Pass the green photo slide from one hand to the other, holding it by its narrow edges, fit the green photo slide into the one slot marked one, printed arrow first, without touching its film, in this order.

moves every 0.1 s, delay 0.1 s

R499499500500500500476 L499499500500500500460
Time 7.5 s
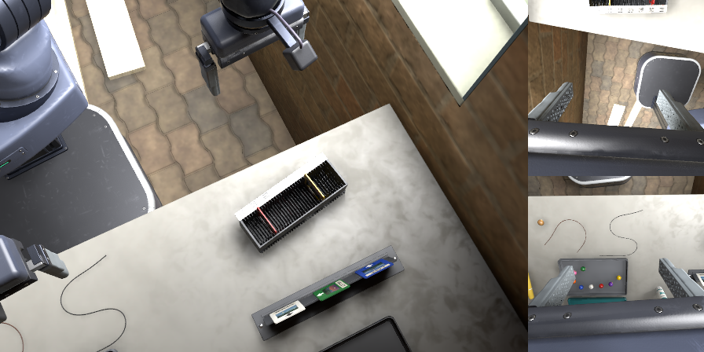C573 R430662262500600500586500551110e354589273 L499662337500600500414500449110e435579376

R501501501501502500500 L500501496499500499460
R504503503503504499500 L502505491497500498460
R509506506506507498500 L507510481495501497500
R514508508508510498500 L512515471492501496467
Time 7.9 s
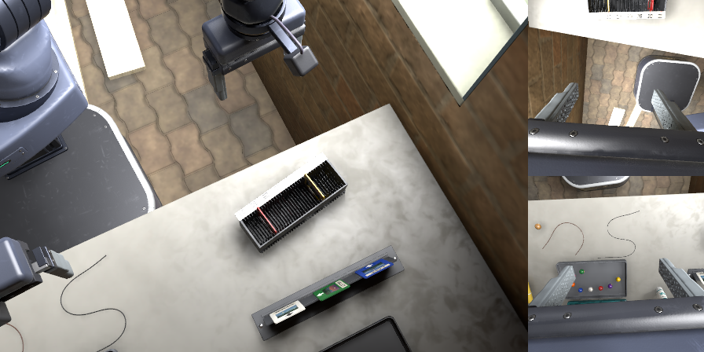C573 R432663263501600503588498547106e355589273 L500664334502600497414500449089e436579376

R518511509510513498500 L515520464490501495500
R520512510511515497500 L516522460489502494500
R520512511512516497500 L517523457488502493500
R520511511512515497500 L517522457488501493500
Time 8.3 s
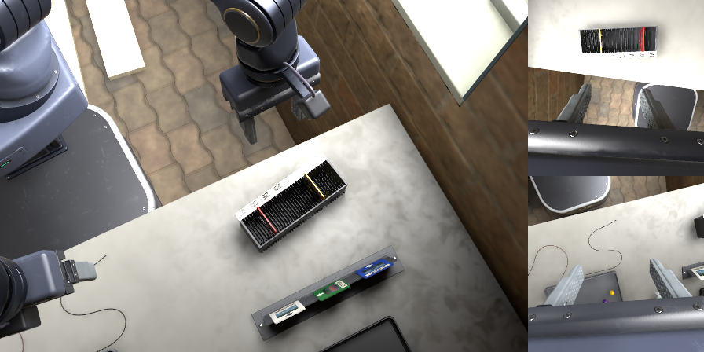C573 R441669268506598519596489525086e361595269 L508674316510598481412499452063e446582369

R521512510512516497500 L518523457488501493500
R521512510512515497500 L518522457488502493500
R522511510512515497500 L517522457488502493500
R522511510512516497500 L517522458488501493500
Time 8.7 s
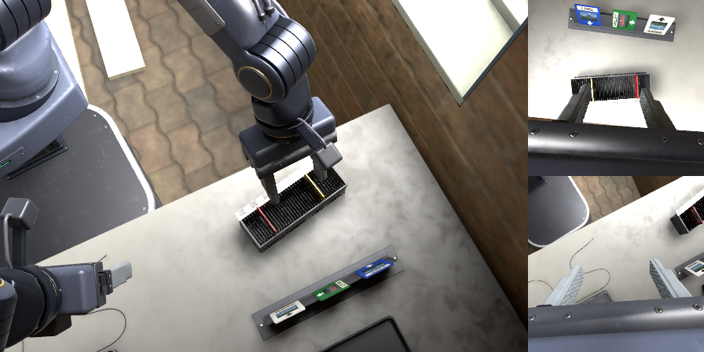C573 R451674272516593534599483500086e367600266 L516685297518592464411500454063e456588362

R521511509512516497500 L517523459488501494500
R521511509512515497500 L517524460489502494500
R521511509511515497500 L515525466492501495500
R522511510511515497500 L512526471494500496500
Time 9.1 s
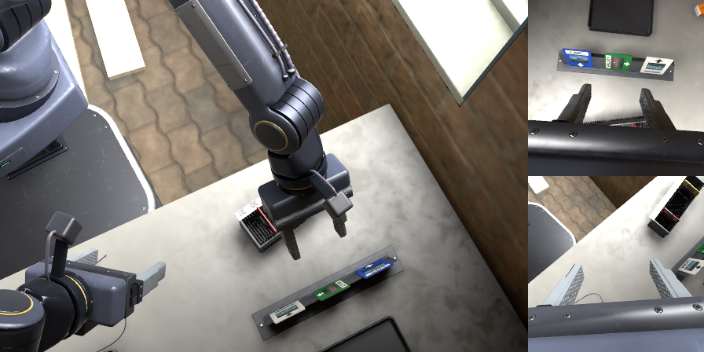C573 R461679276529585545595482474086e370606263 L524695281524584451410500456063e468597355

R522511509512515497500 L509522479
R521510508512515497500 L506516487
R521510509512515497500 L502509493499501499500
R521510508511516497500
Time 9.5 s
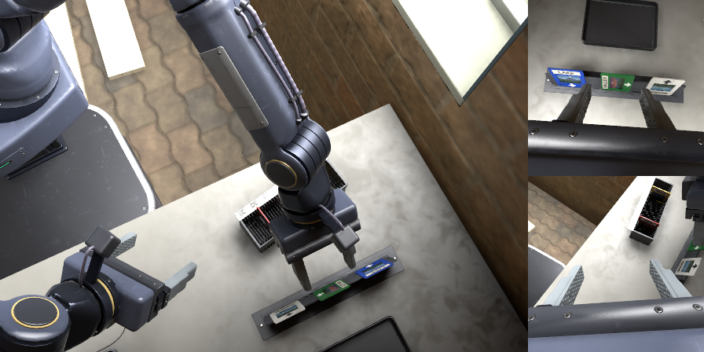C573 R471684280542575551585486450086e373612260 L527703274525582449410500456063e474604350

R522511508511516497500
R523511508512516497500
R523513508512515497500 L499499500
R524516509512515497500
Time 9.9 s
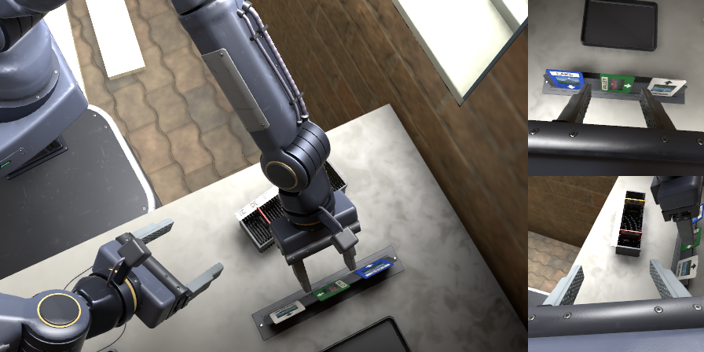C573 R481690283557564551571493430086e377618258 L527703274526582448410500456063e474604350

R524521511509513497500
R524528513506509498500
R519527513503505499500
R512520509501502499500
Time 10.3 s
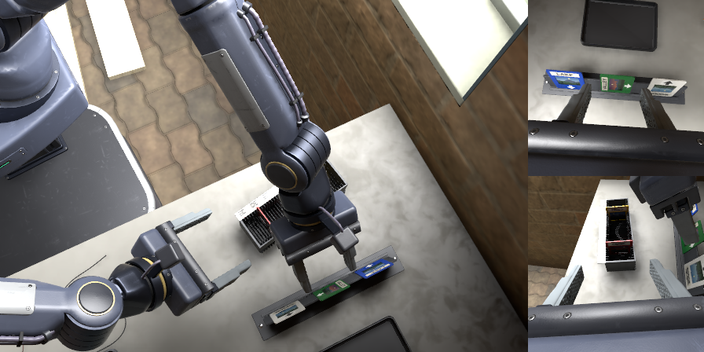C573 R491701288565558549560500420086e384629259 L527704274526582448410500456063e474604350

R505511505
R501504502
R499500501500500500500
hold
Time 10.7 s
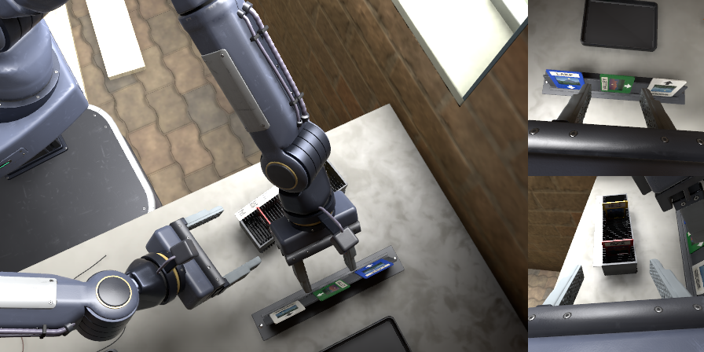C573 R493704290566557549560500420086e386632259 L527703274525582448410500456063e474604350

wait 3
R498498500 L498498500
hold
R498498500 L498498501
hold
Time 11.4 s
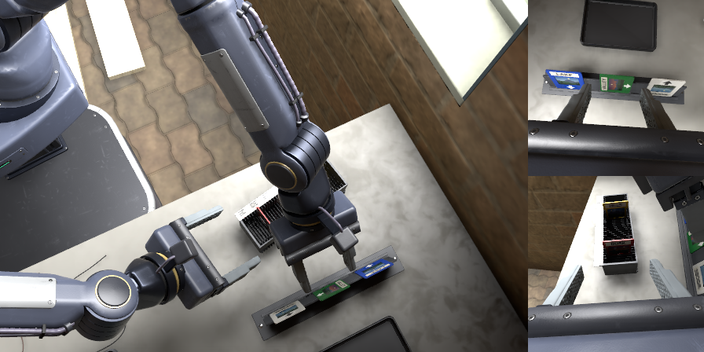C573 R493704289566557549560500420086e386632259 L527703274525582448410500456063e474604350

hold
R503503504
R507508508
R511511511
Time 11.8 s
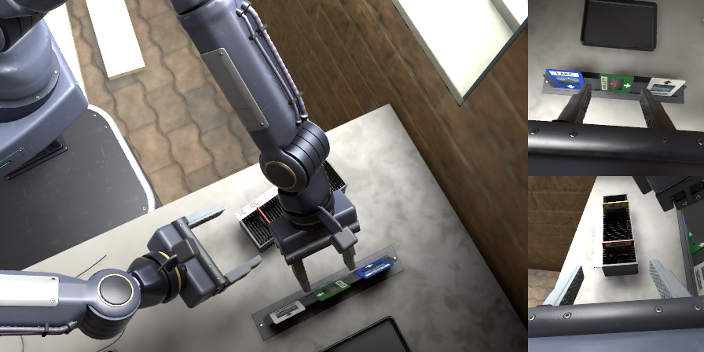C573 R495706291566557549560500420086e387634260 L527703274526582448410500456063e474604350

R513512512
R512511511
R509509508
R505504504
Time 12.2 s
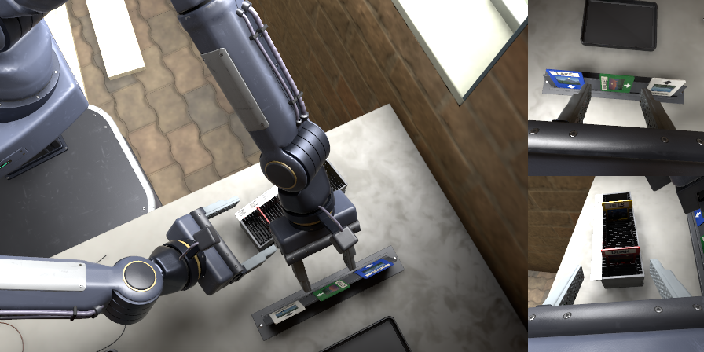C573 R500710295566557549560500420086e392639265 L527703274525582448410500456063e474604350

hold
hold
R498499500500500499497
hold
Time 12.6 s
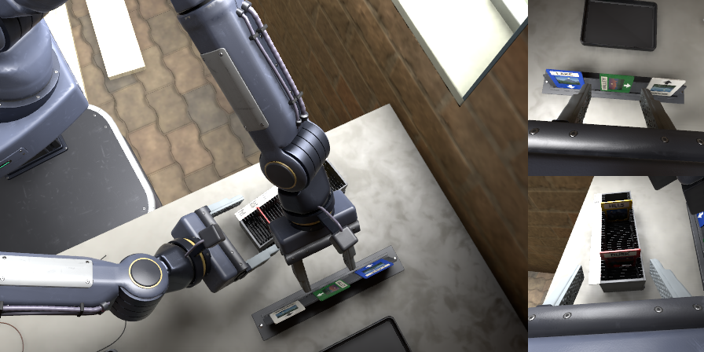C573 R501711296566557549560500420086e393640265 L527703274525582448410500456063e474604350

hold
hold
R499499500500500500497
hold
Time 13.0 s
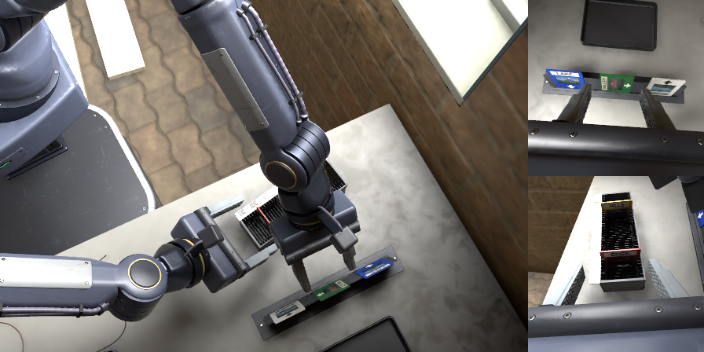C573 R501711296566557549560500420080e393640265 L527703274525582448410500456063e474604350

R499499501500500500497
hold
R499499500500500500497
R498499500
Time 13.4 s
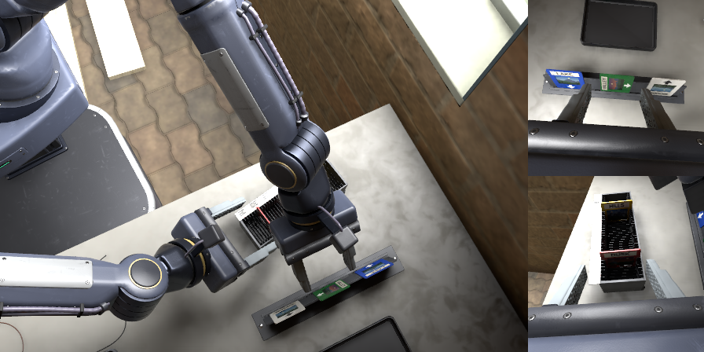C573 R501711296566557549560500420074e393640265 L527703274525582448410500456063e474604350

R498499500500500500497
hold
R499498500500500500497
hold
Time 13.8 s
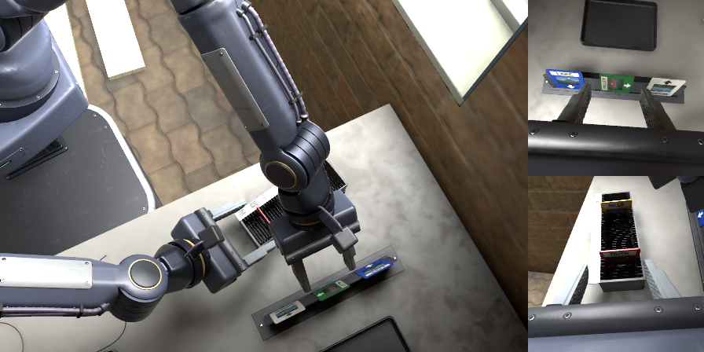C573 R501711296566557549560500420068e393640265 L527703274525582448410500456063e474604350

R499499501500500500497
hold
R497499500500500500497
R492499496
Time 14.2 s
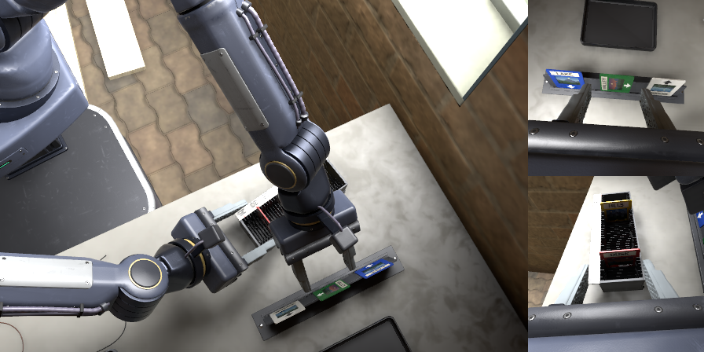C573 R500711296566557549560500420067e393640265 L527703274525582448410500456063e474604350

R486499491
R478499485e484496480
R472499480e478496474
R469499478e476494475
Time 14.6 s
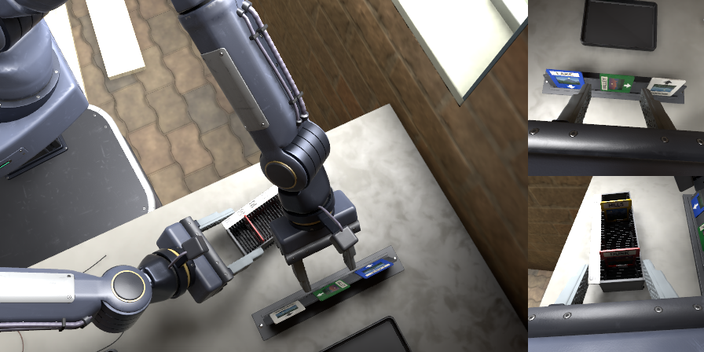C573 R492711289566557549560500420067e386638257 L527703274525582448410500456063e474604350

R471499481500500500500
R477499485
R483499489
R490499494
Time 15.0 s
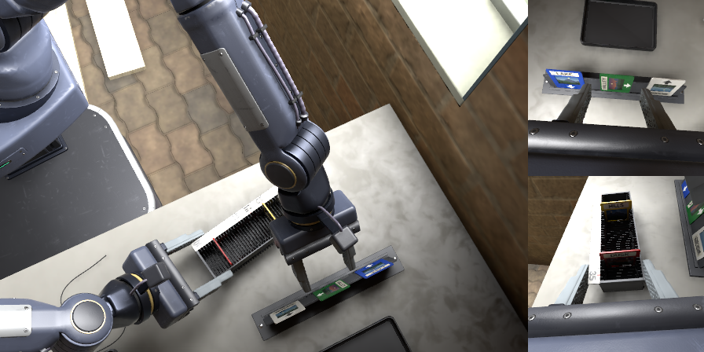C573 R482711282566557549560500420067e378635249 L527703274525582448410500456063e474604350

hold
hold
hold
R499500501500500500519 L500503497500499500500
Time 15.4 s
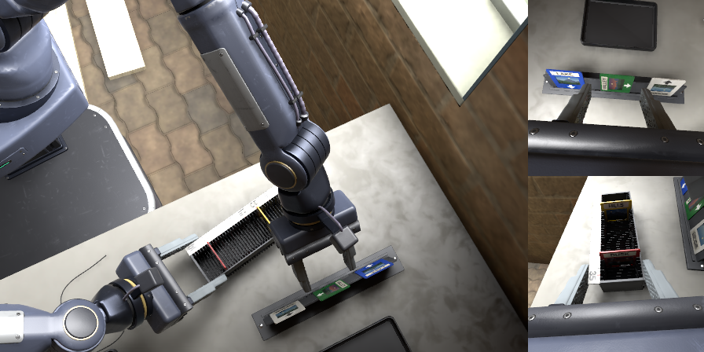C573 R482711282566557549560500420067e377635249 L527703274525582448410500456063e474604350

L501507494
L502510493
L502511493500499500500
R499499500 L502509494
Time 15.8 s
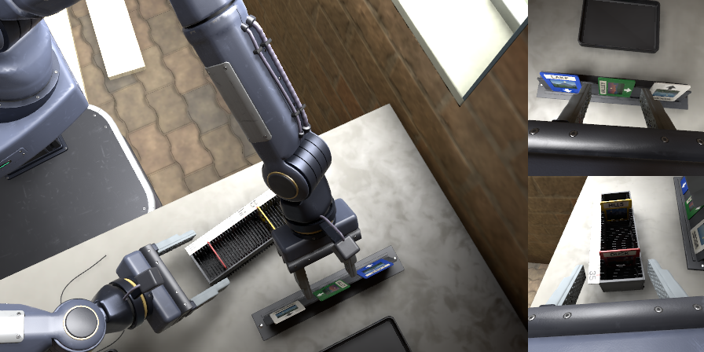C573 R482711282566557549560500420086e377635249 L528707271526582449411500455063e476607347

L501507495
L500502498500500500500
L499500499
hold
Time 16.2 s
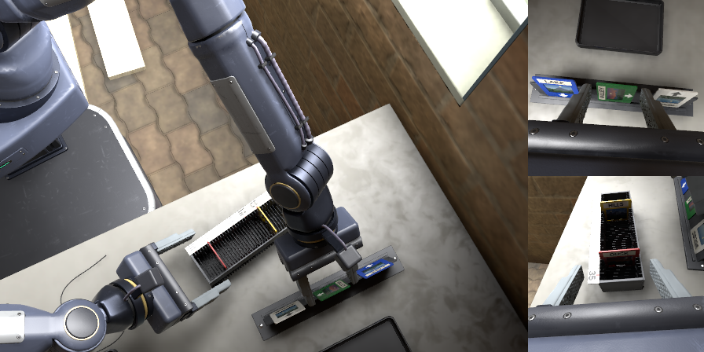C573 R482711282566557549560500420086e377635249 L529710270526582449411500455063e477609345

L499499501500500500496
hold
hold
L499499500500500500496
hold
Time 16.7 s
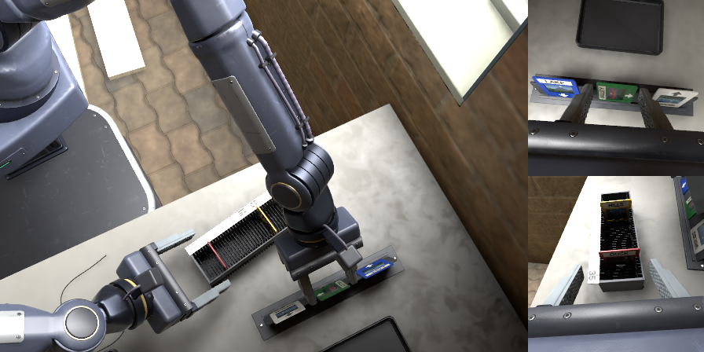C573 R482711282566557549560500420086e377635249 L529710270526582449411500455055e477609345

L498499500500500500496
hold
L499498500500500500496
hold
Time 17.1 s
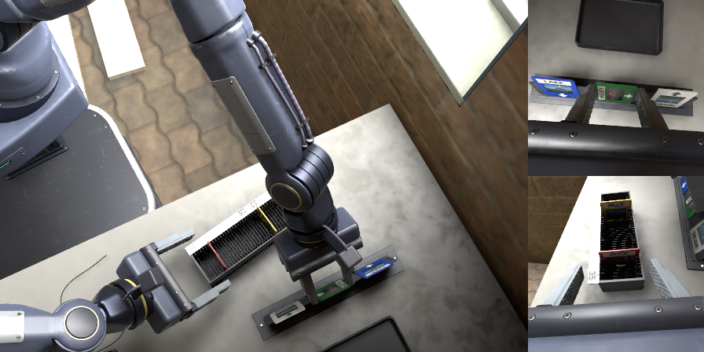C573 R482711282566557549560500420086e377635249 L529710270526582449411499455050e477609345

hold
hold
L499499501500500499496
hold
L498499500500500500500
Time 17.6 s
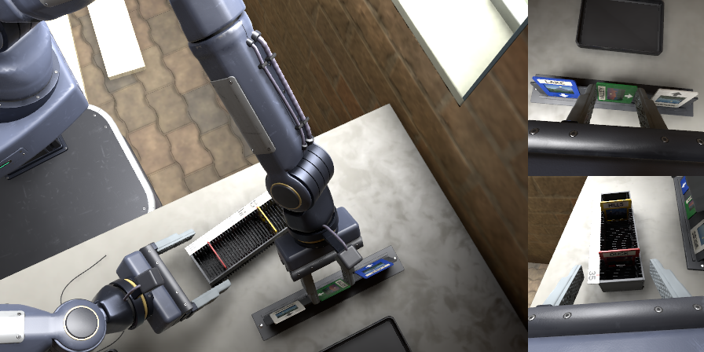C573 R482711282566557549560500420086e377635249 L529710270526582449411500455050e477609345

hold
L499497500
R497497500 L499491501
R496495499 L499482501
R495492497 L497471502499503498500
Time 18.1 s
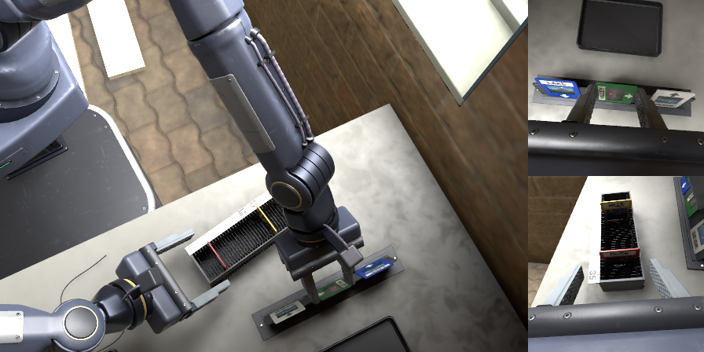C573 R481710281566557549560500420086e377634249 L529706270526582449411500455049e475607346

R494490496 L496464503498506496500
R492488496 L494472506497510493500
R491486495 L491482508496514491500
R491484494 L491489510495515490500
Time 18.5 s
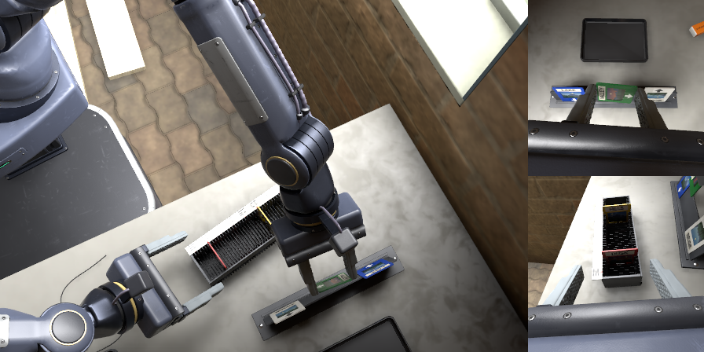C573 R479706279566557549560500420086e373630248 L526695272526578442406507467049e473602356

R490482494 L491490509495515490500
R492480495502500500500 L490490509495516490500
R495479496504500501500 L489490509495516490500
R500478499506500502500 L490491509495516489500
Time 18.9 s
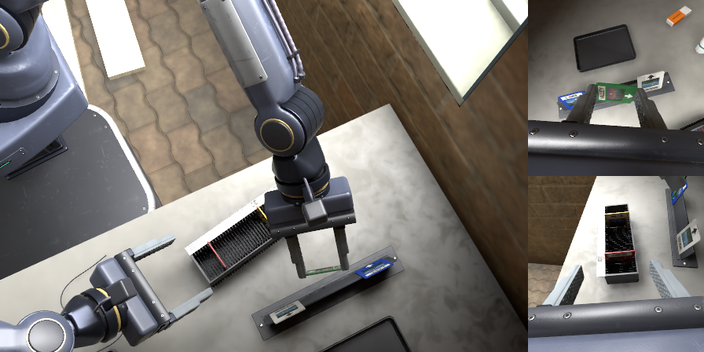C573 R476698277565556550559503420086e370625248 L523691276522570432403520489049e476606371

R504477501507500502500 L490491509495516489500
R507478503508500502500 L490490510495516490500
R508478503508500502500 L489490510495516490500
R508479504509500502500 L489490509495515490500
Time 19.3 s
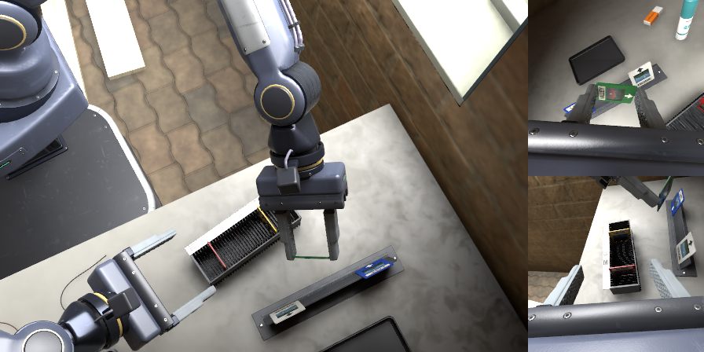C573 R479688278564553556559514420086e371623250 L519687280515562423407535509049e477613386

R508479504509500502496 L489490509495515490500
R508479503508500502500 L489490509495516490500
R509478503508500503500 L489491510494516489500
R509479504509500503500 L489491510494515490500
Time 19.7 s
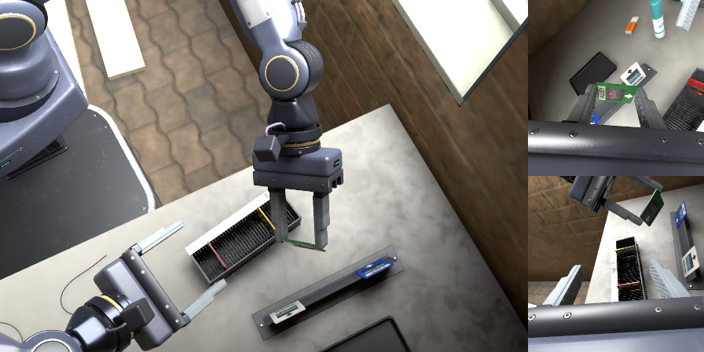C573 R483680279561548563558526423086e374623253 L515684284506554416418551527049e478623398

R508480504509500502500 L489491510495515490500
R507479503508500502500 L488491510496516490500
R508479504508501502500 L488491511495516490500
R510479505508501502496 L488491511495516490500
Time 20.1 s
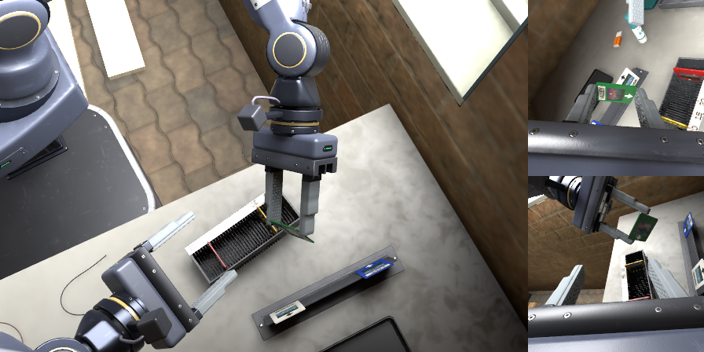C573 R487671281560542568557538427082e378624255 L510680288493548412434564540049e477633406

R511482507508500502500 L488491511495516489500
R511487510507500502496 L488491510495515490500
R512491512506500501500 L488491511495515490500
R512495513504500500496 L488491512495516490500
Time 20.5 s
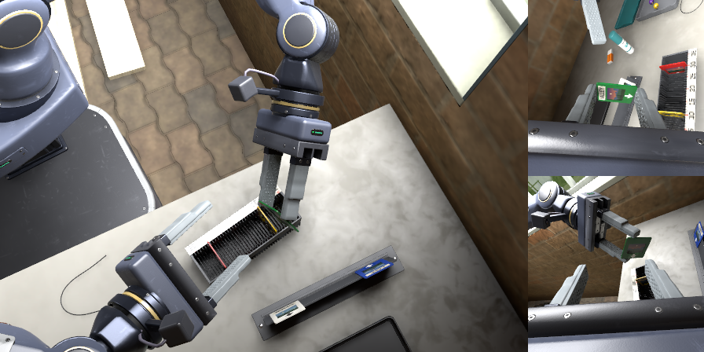C573 R493665284559536572555547431074e383627258 L506677293481544412456576548049e477641411

R510499512502500500500 L488491512495516490500
R507501510501500500496 L489492510496514490500
R505502509 L490493509496513491500
R504502507500501500497 L492494507497511493500
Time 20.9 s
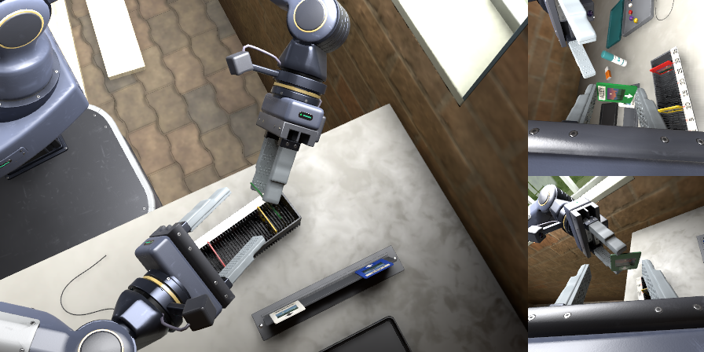C573 R497666289559535573555549432066e386630261 L501673297468542415478584550049e477646413

R503501505 L495496505498507496500
R500500502500500500500 L496498503499503498500
hold
hold
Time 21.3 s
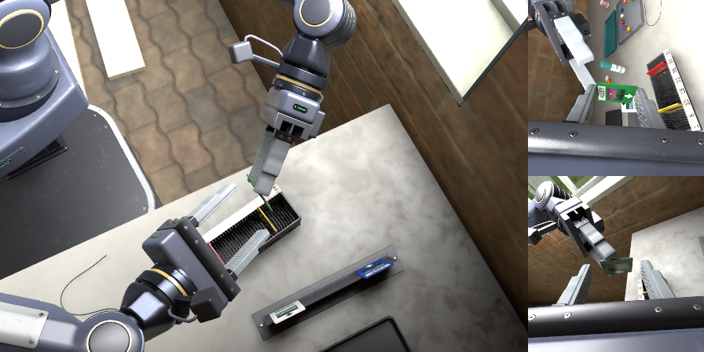C573 R498666290559535573555549432063e387631262 L500673299464542416485586549049e477647413

hold
R502501504500500499500
R505503508501499498500
R506504510501499498500
R506504510
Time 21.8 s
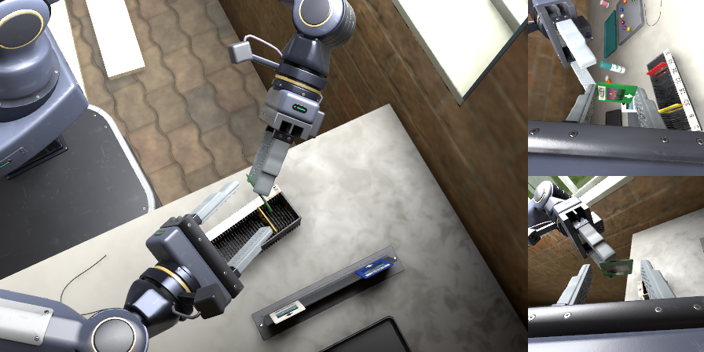C573 R499668292559534574556549433063e389633263 L500673299464542416485586549049e477647413

R506503510500500499500
R505503508
R502501505
hold
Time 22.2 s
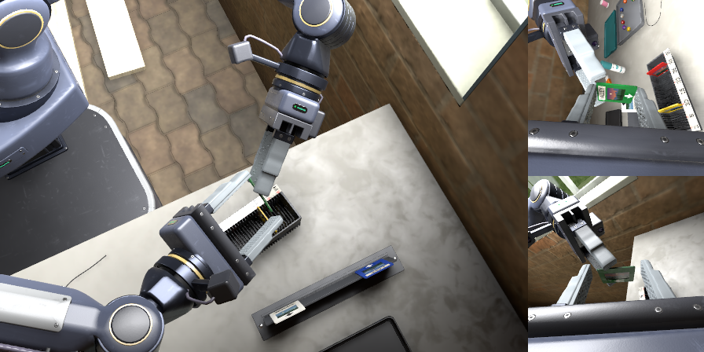C573 R502669296559533574557548433063e392635265 L500673299464542416485586549049e477647413

hold
R498499500500500500496
hold
hold
hold
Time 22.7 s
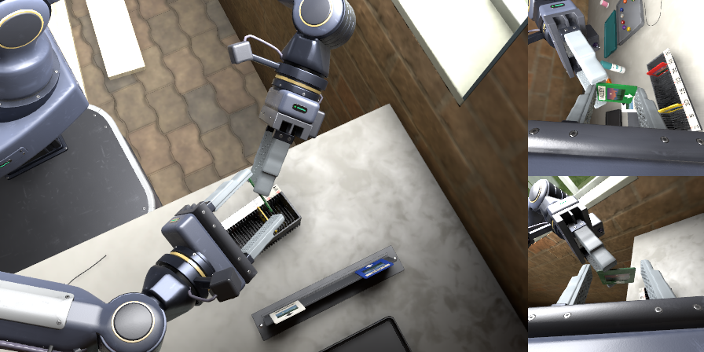C573 R502669296559533574557548433059e392635265 L500673299464542416485586549049e477647413

R498499500500500500496
hold
R498499500500500499496
hold
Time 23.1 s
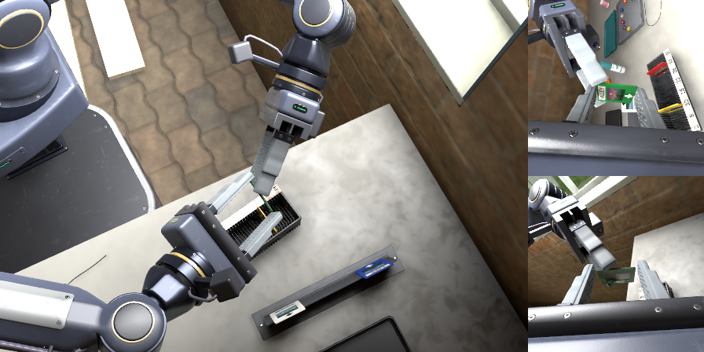C573 R502669296559533574557548433051e391635265 L500673299464542416485586549049e477647413

R499499501500500500496
hold
hold
R498499500500500500496
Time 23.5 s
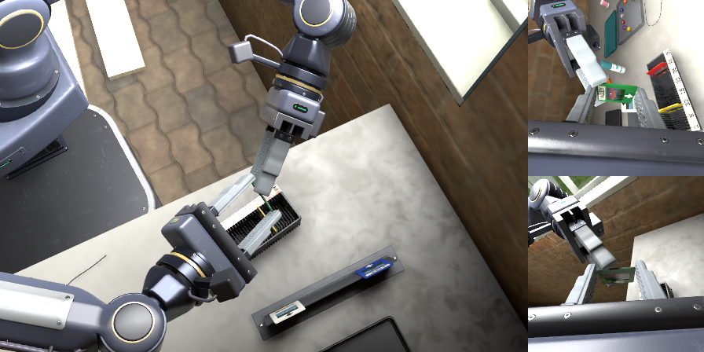C573 R502669296559533574557548433049e392635265 L500673299464542416484586549049e477647413

hold
hold
hold
L499498500500500500514
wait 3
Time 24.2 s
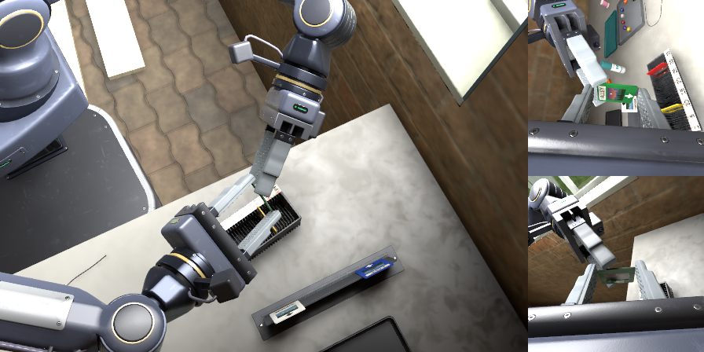C573 R502669296559533574557548433049e392635265 L500673299464542416484586549063e477647413

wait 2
L499498503
L502495508
R499500502499500499500 L506491516500500499500
R501502503497500499500 L510487524500499499500
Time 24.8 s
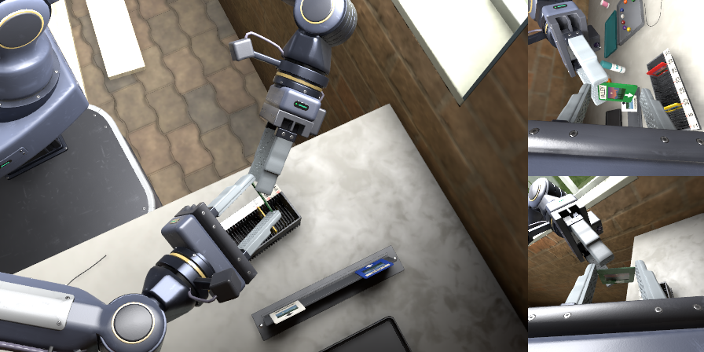C573 R502669296559533574557548433049e392635265 L501671301464542416484586549063e475646414

R504506504493500498500 L515485525499497496500
R506511506488500497500 L521484521498493492500
R508515508485501496500 L521487513498491489500
R510516508484501496500 L517490506497491489500
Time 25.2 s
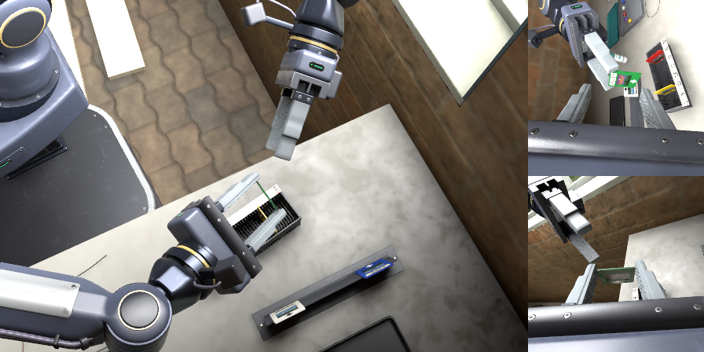C573 R505673298560540569559537428049e393634269 L509665310474543413488588547063e470643419

R511516508483500496500 L513492502498492492500
R511517508483501496500 L509495502499494495500
R510519508483501495500 L504496501499497496500
R509524507484501496500
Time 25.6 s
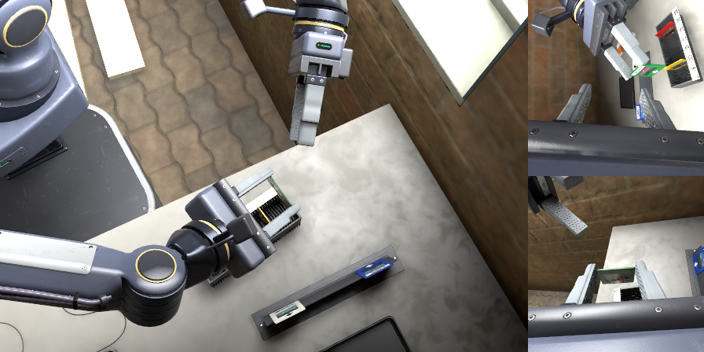C573 R510681301564552557559514421049e397633276 L515663312488543410493590544063e468642421

R506527505488500497500 L499499500
R503526503494500498500
R500522501497500499500
R499512500
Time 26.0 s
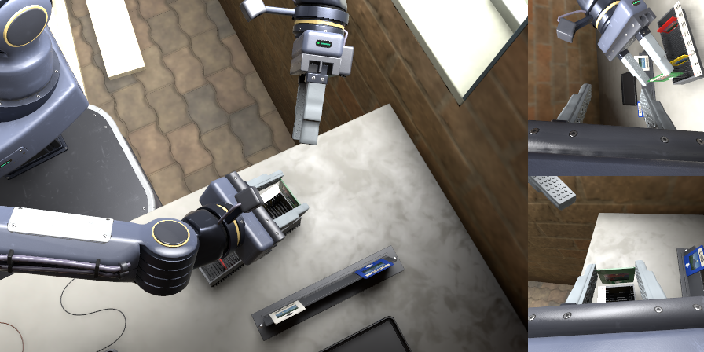C573 R513691303566557549560501420049e399636278 L515663312489543410494590543063e468642421

R498506500
R498503501
R498502501
R499500500
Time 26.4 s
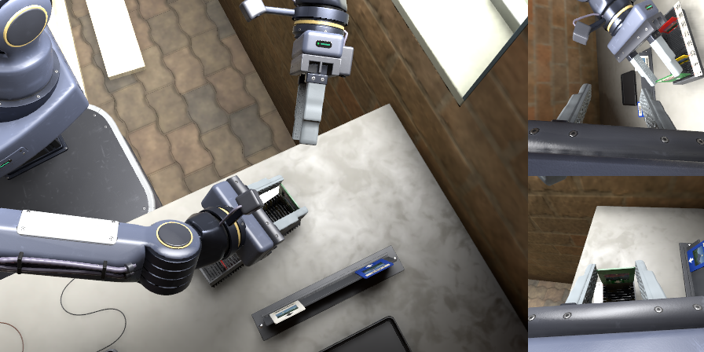C573 R513696303566557549560500420049e399638278 L515663311488543410494590543063e468642421

hold
hold
hold
R498499501
R498501501
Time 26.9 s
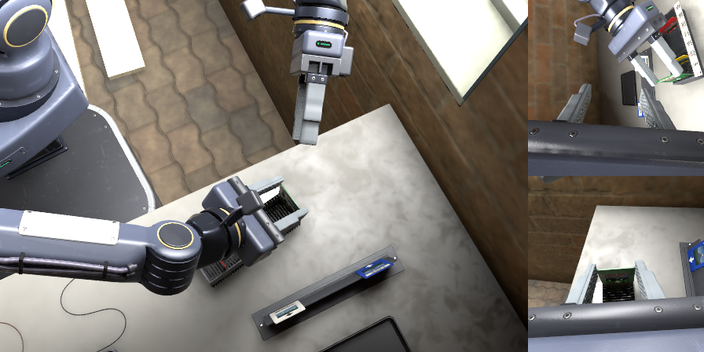C573 R513696303566557549560500420049e399638278 L515663311488543410494590543063e468642421

R499502501
R499502500
R499502500
R498502500
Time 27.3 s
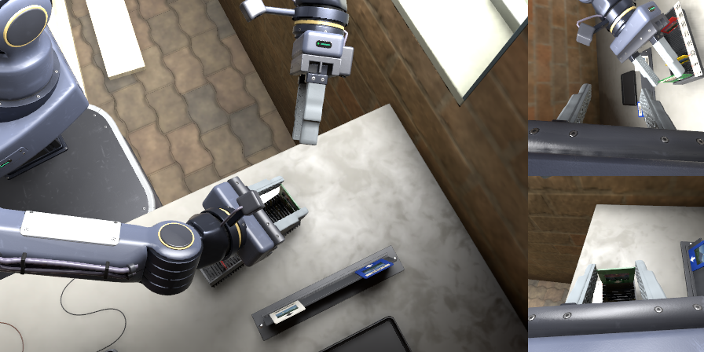C573 R513697303566557549560500420049e400639278 L515663311488543410494590543063e468642421

R498502501
R498502501
R499503501
R499504500
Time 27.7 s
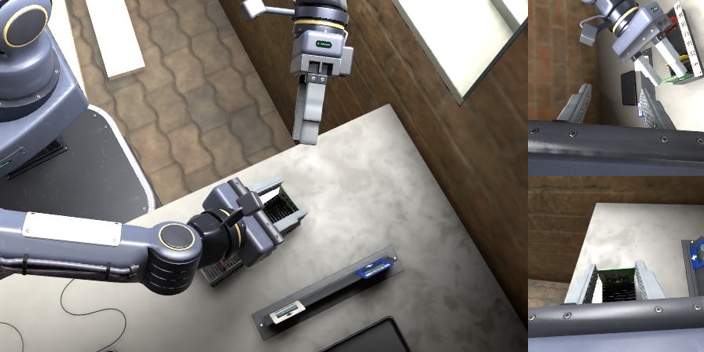C573 R513699303566557549560500420049e400640278 L515663311488543410494590543063e468642421

R498504500
R498504500
R499504500
R499504500
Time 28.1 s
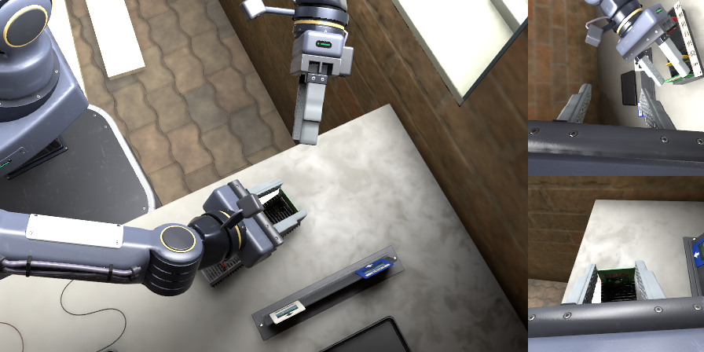C573 R513701303566557549560500420049e400642278 L515663311488543410494590543063e468642421

R498505501
R498505501
R499504501
R499504500
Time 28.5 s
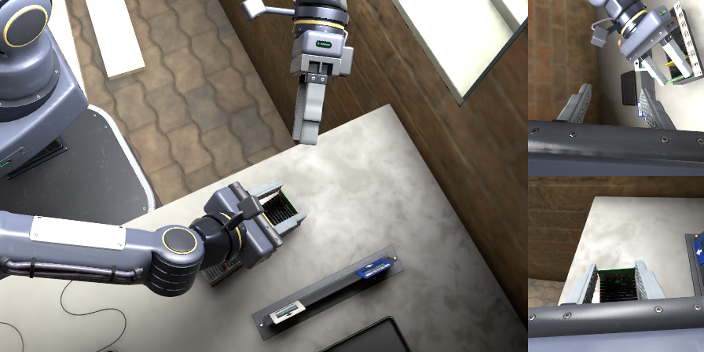C573 R513703303566557549560500420049e400643278 L515663311488543410494590543063e468642421

R498504500
R498504500
R498503501
R499502501
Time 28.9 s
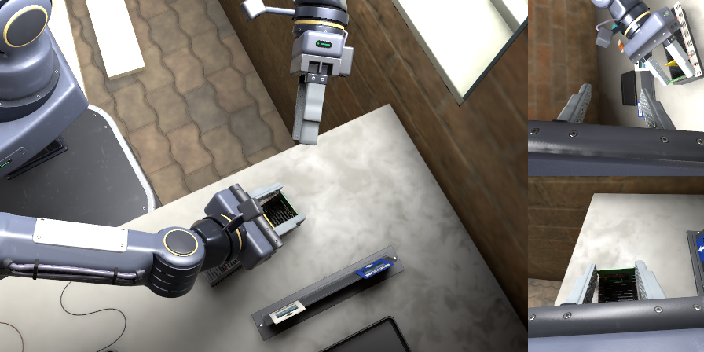C573 R513705303566557549560500420049e401644278 L515663311488543410494590543063e468642421

R499502500
R498502500
R498501500
R498501501
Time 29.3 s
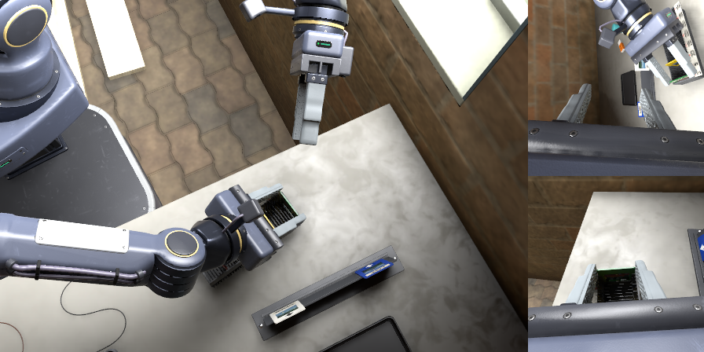C573 R513706303566557549560500420049e401645278 L515663311488543410494590543063e468642421

hold
R499499500
R499499501500500500500
hold
R498499501
hold
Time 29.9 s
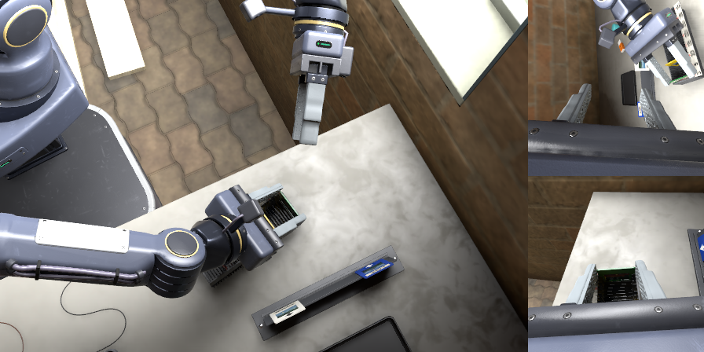C573 R513706303566557549560500420049e401645278 L515663311488543410494590543063e468642421

hold
R499499500500500500514
hold
hold
hold
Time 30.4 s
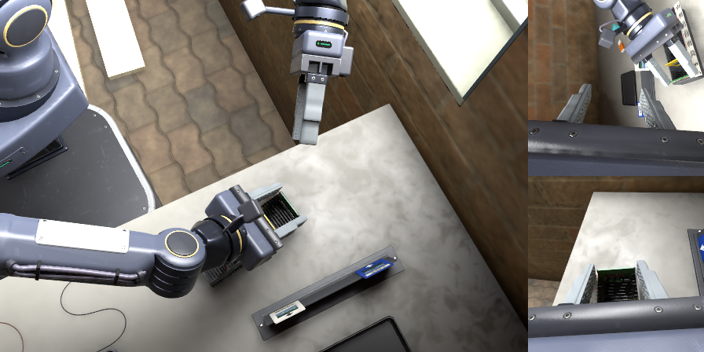C573 R513706303566557549560500420063e401645278 L515663311488543410494590543063e468642421

R498498501
R498492500
R497484499
R490478494
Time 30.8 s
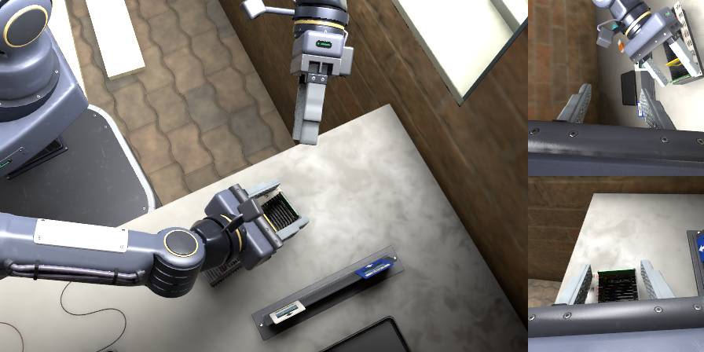C573 R513703303566557549559500420063e400643277 L515663311488543410494590543063e468642421

R480478488
R469484478
R461494472501500500496
R457498469
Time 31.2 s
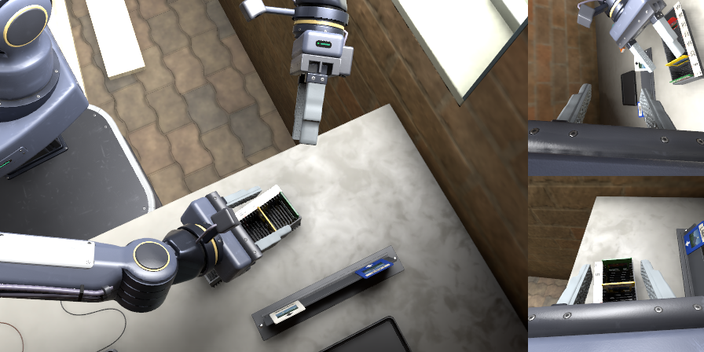C573 R502697294566557549559500419063e391632266 L515663311488543410494590543063e468642421

R456499469
R457499471
R456501470500500501496
R459506471
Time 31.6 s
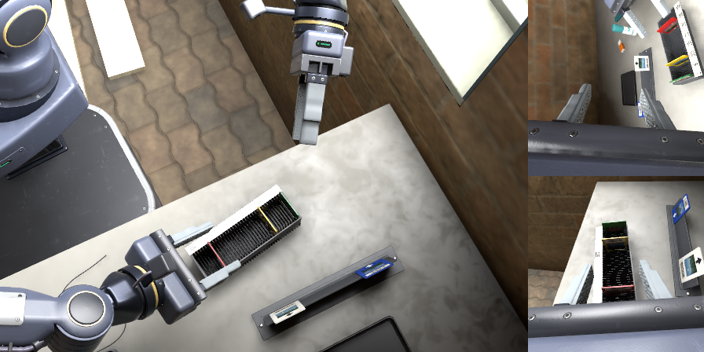C573 R483697281566557549559500419055e376625253 L515663311488543410494590543063e468642421

R465513475500500500496
R480525487
R495533498500499500496
R502530503
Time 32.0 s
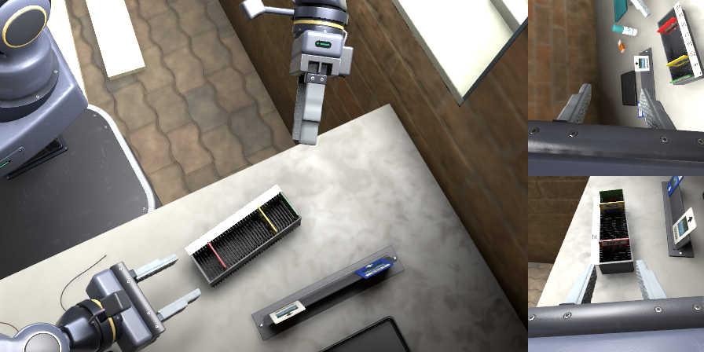C573 R474707274566557549559500420047e370630245 L515663311488543410494590543063e468642421

R503520502500500500496
R501510502
R499503501500500500496
hold
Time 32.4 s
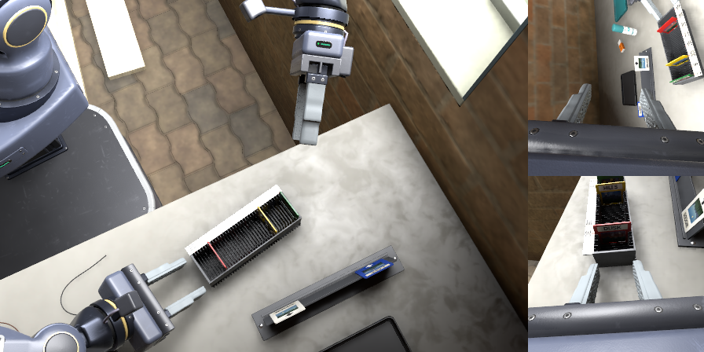C573 R475713275566557549559501420039e372635245 L515663311488543410494590543063e468642421

R499499500500500500496
hold
R499499501500500500496
R500499502
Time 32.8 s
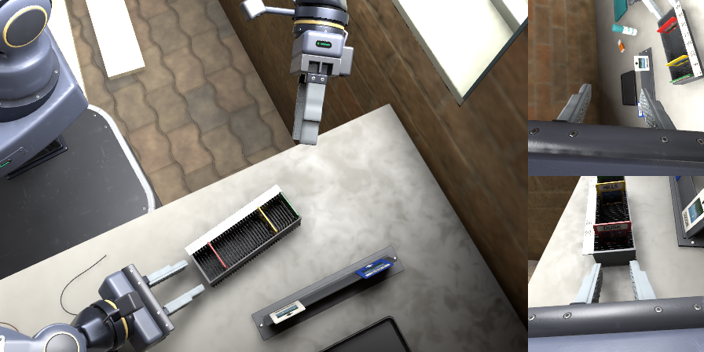C573 R476713275566557549560501420031e372635245 L515663311488543410494590543063e468642421

R504498504499501500496
R509498507
R513499511
R517500514
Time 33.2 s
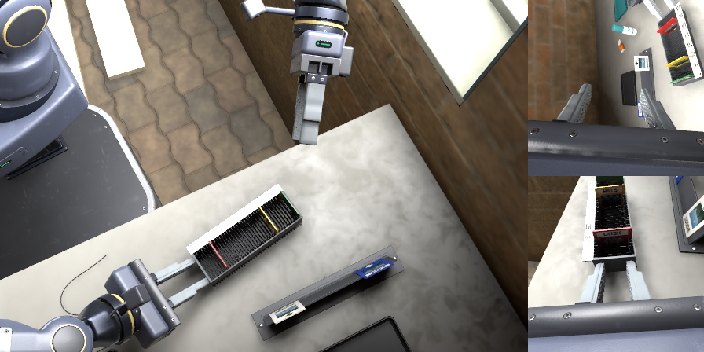C573 R478713277566557548559500419027e374635247 L515663311488543410494590543063e468642421

R523499517
R526499520
R526499521
R523499520
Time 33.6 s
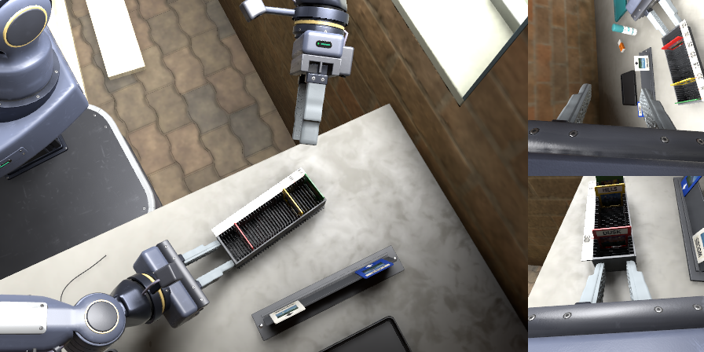C573 R490713286566557548559500419027e385638256 L515663311489543410494590543063e468642421

R517499515
R511499508
R504499503
hold
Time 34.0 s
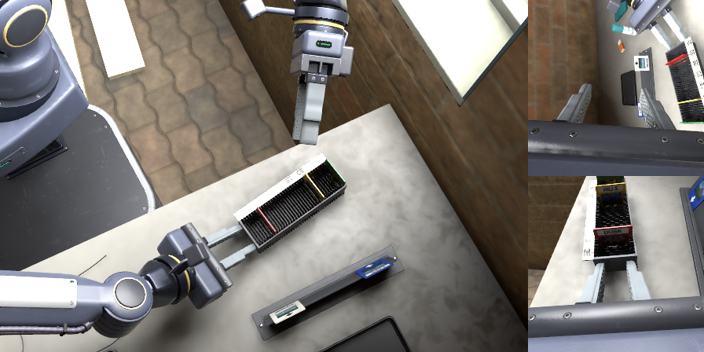C573 R496713290566558548559500419027e389639261 L515663311488543410494590543063e468642421

hold
R495495498
R491491495500499500536
R486483491e487489489
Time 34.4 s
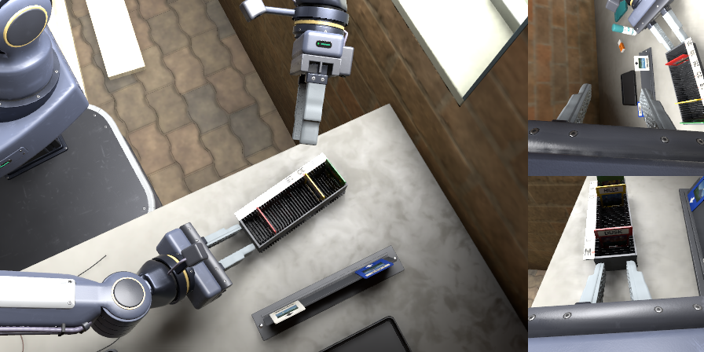C573 R494711289566557549559500419027e388637259 L515663311488543410494590543063e468642421

R484476489e483483488
R485466489e484475494
R488461492e486471500
R490462494e487473502
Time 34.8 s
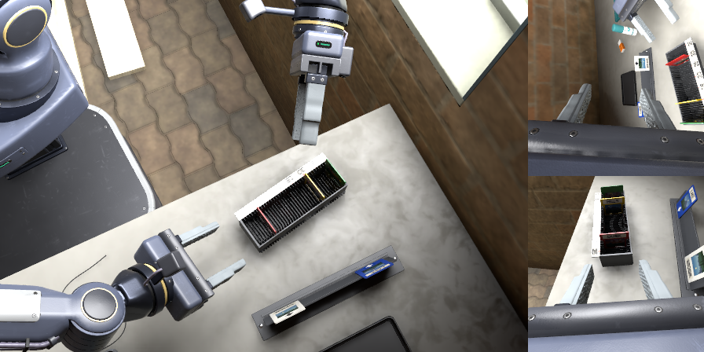C573 R489699285566557549559500420063e381627256 L515663311488543410494590543063e468642421

R491466496e489477503
R493475497e492484503
R495484498e496491503
R497491499e498496501
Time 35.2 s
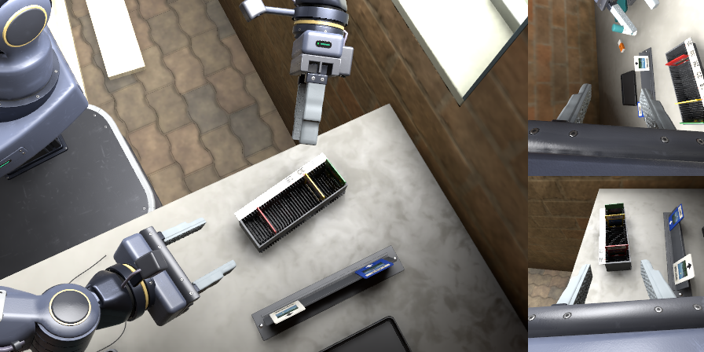C573 R486688283566558549559500420063e377620257 L515663311488543410494590543063e468642421

Re500499501
R499499500
hold
hold
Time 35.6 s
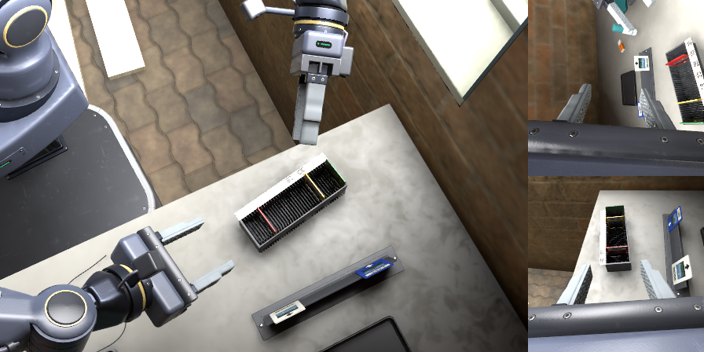C573 R486687283566558549560500420063e376619257 L515663311488543410494590543063e468642421

hold
hold
hold
hold
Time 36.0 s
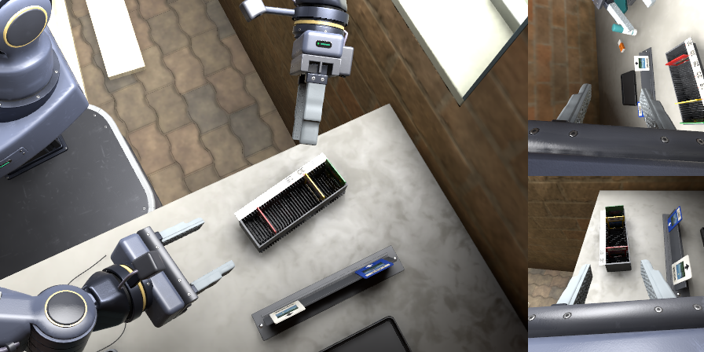C573 R486687283566558549560500420063e376619257 L515663311488543410494590543063e468642421

hold
hold
hold
hold
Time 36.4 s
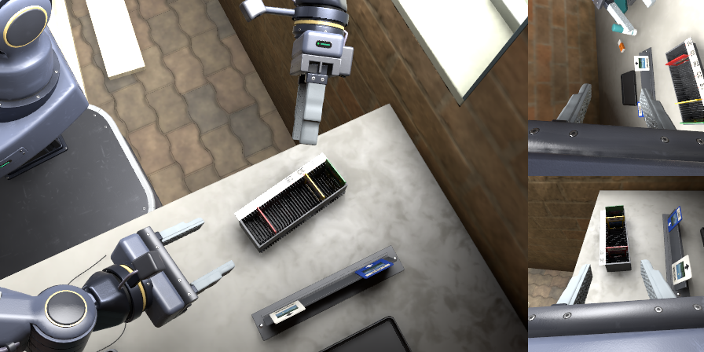C573 R486687283566558549560500420063e376619257 L515663311488543410494590543063e468642421

done
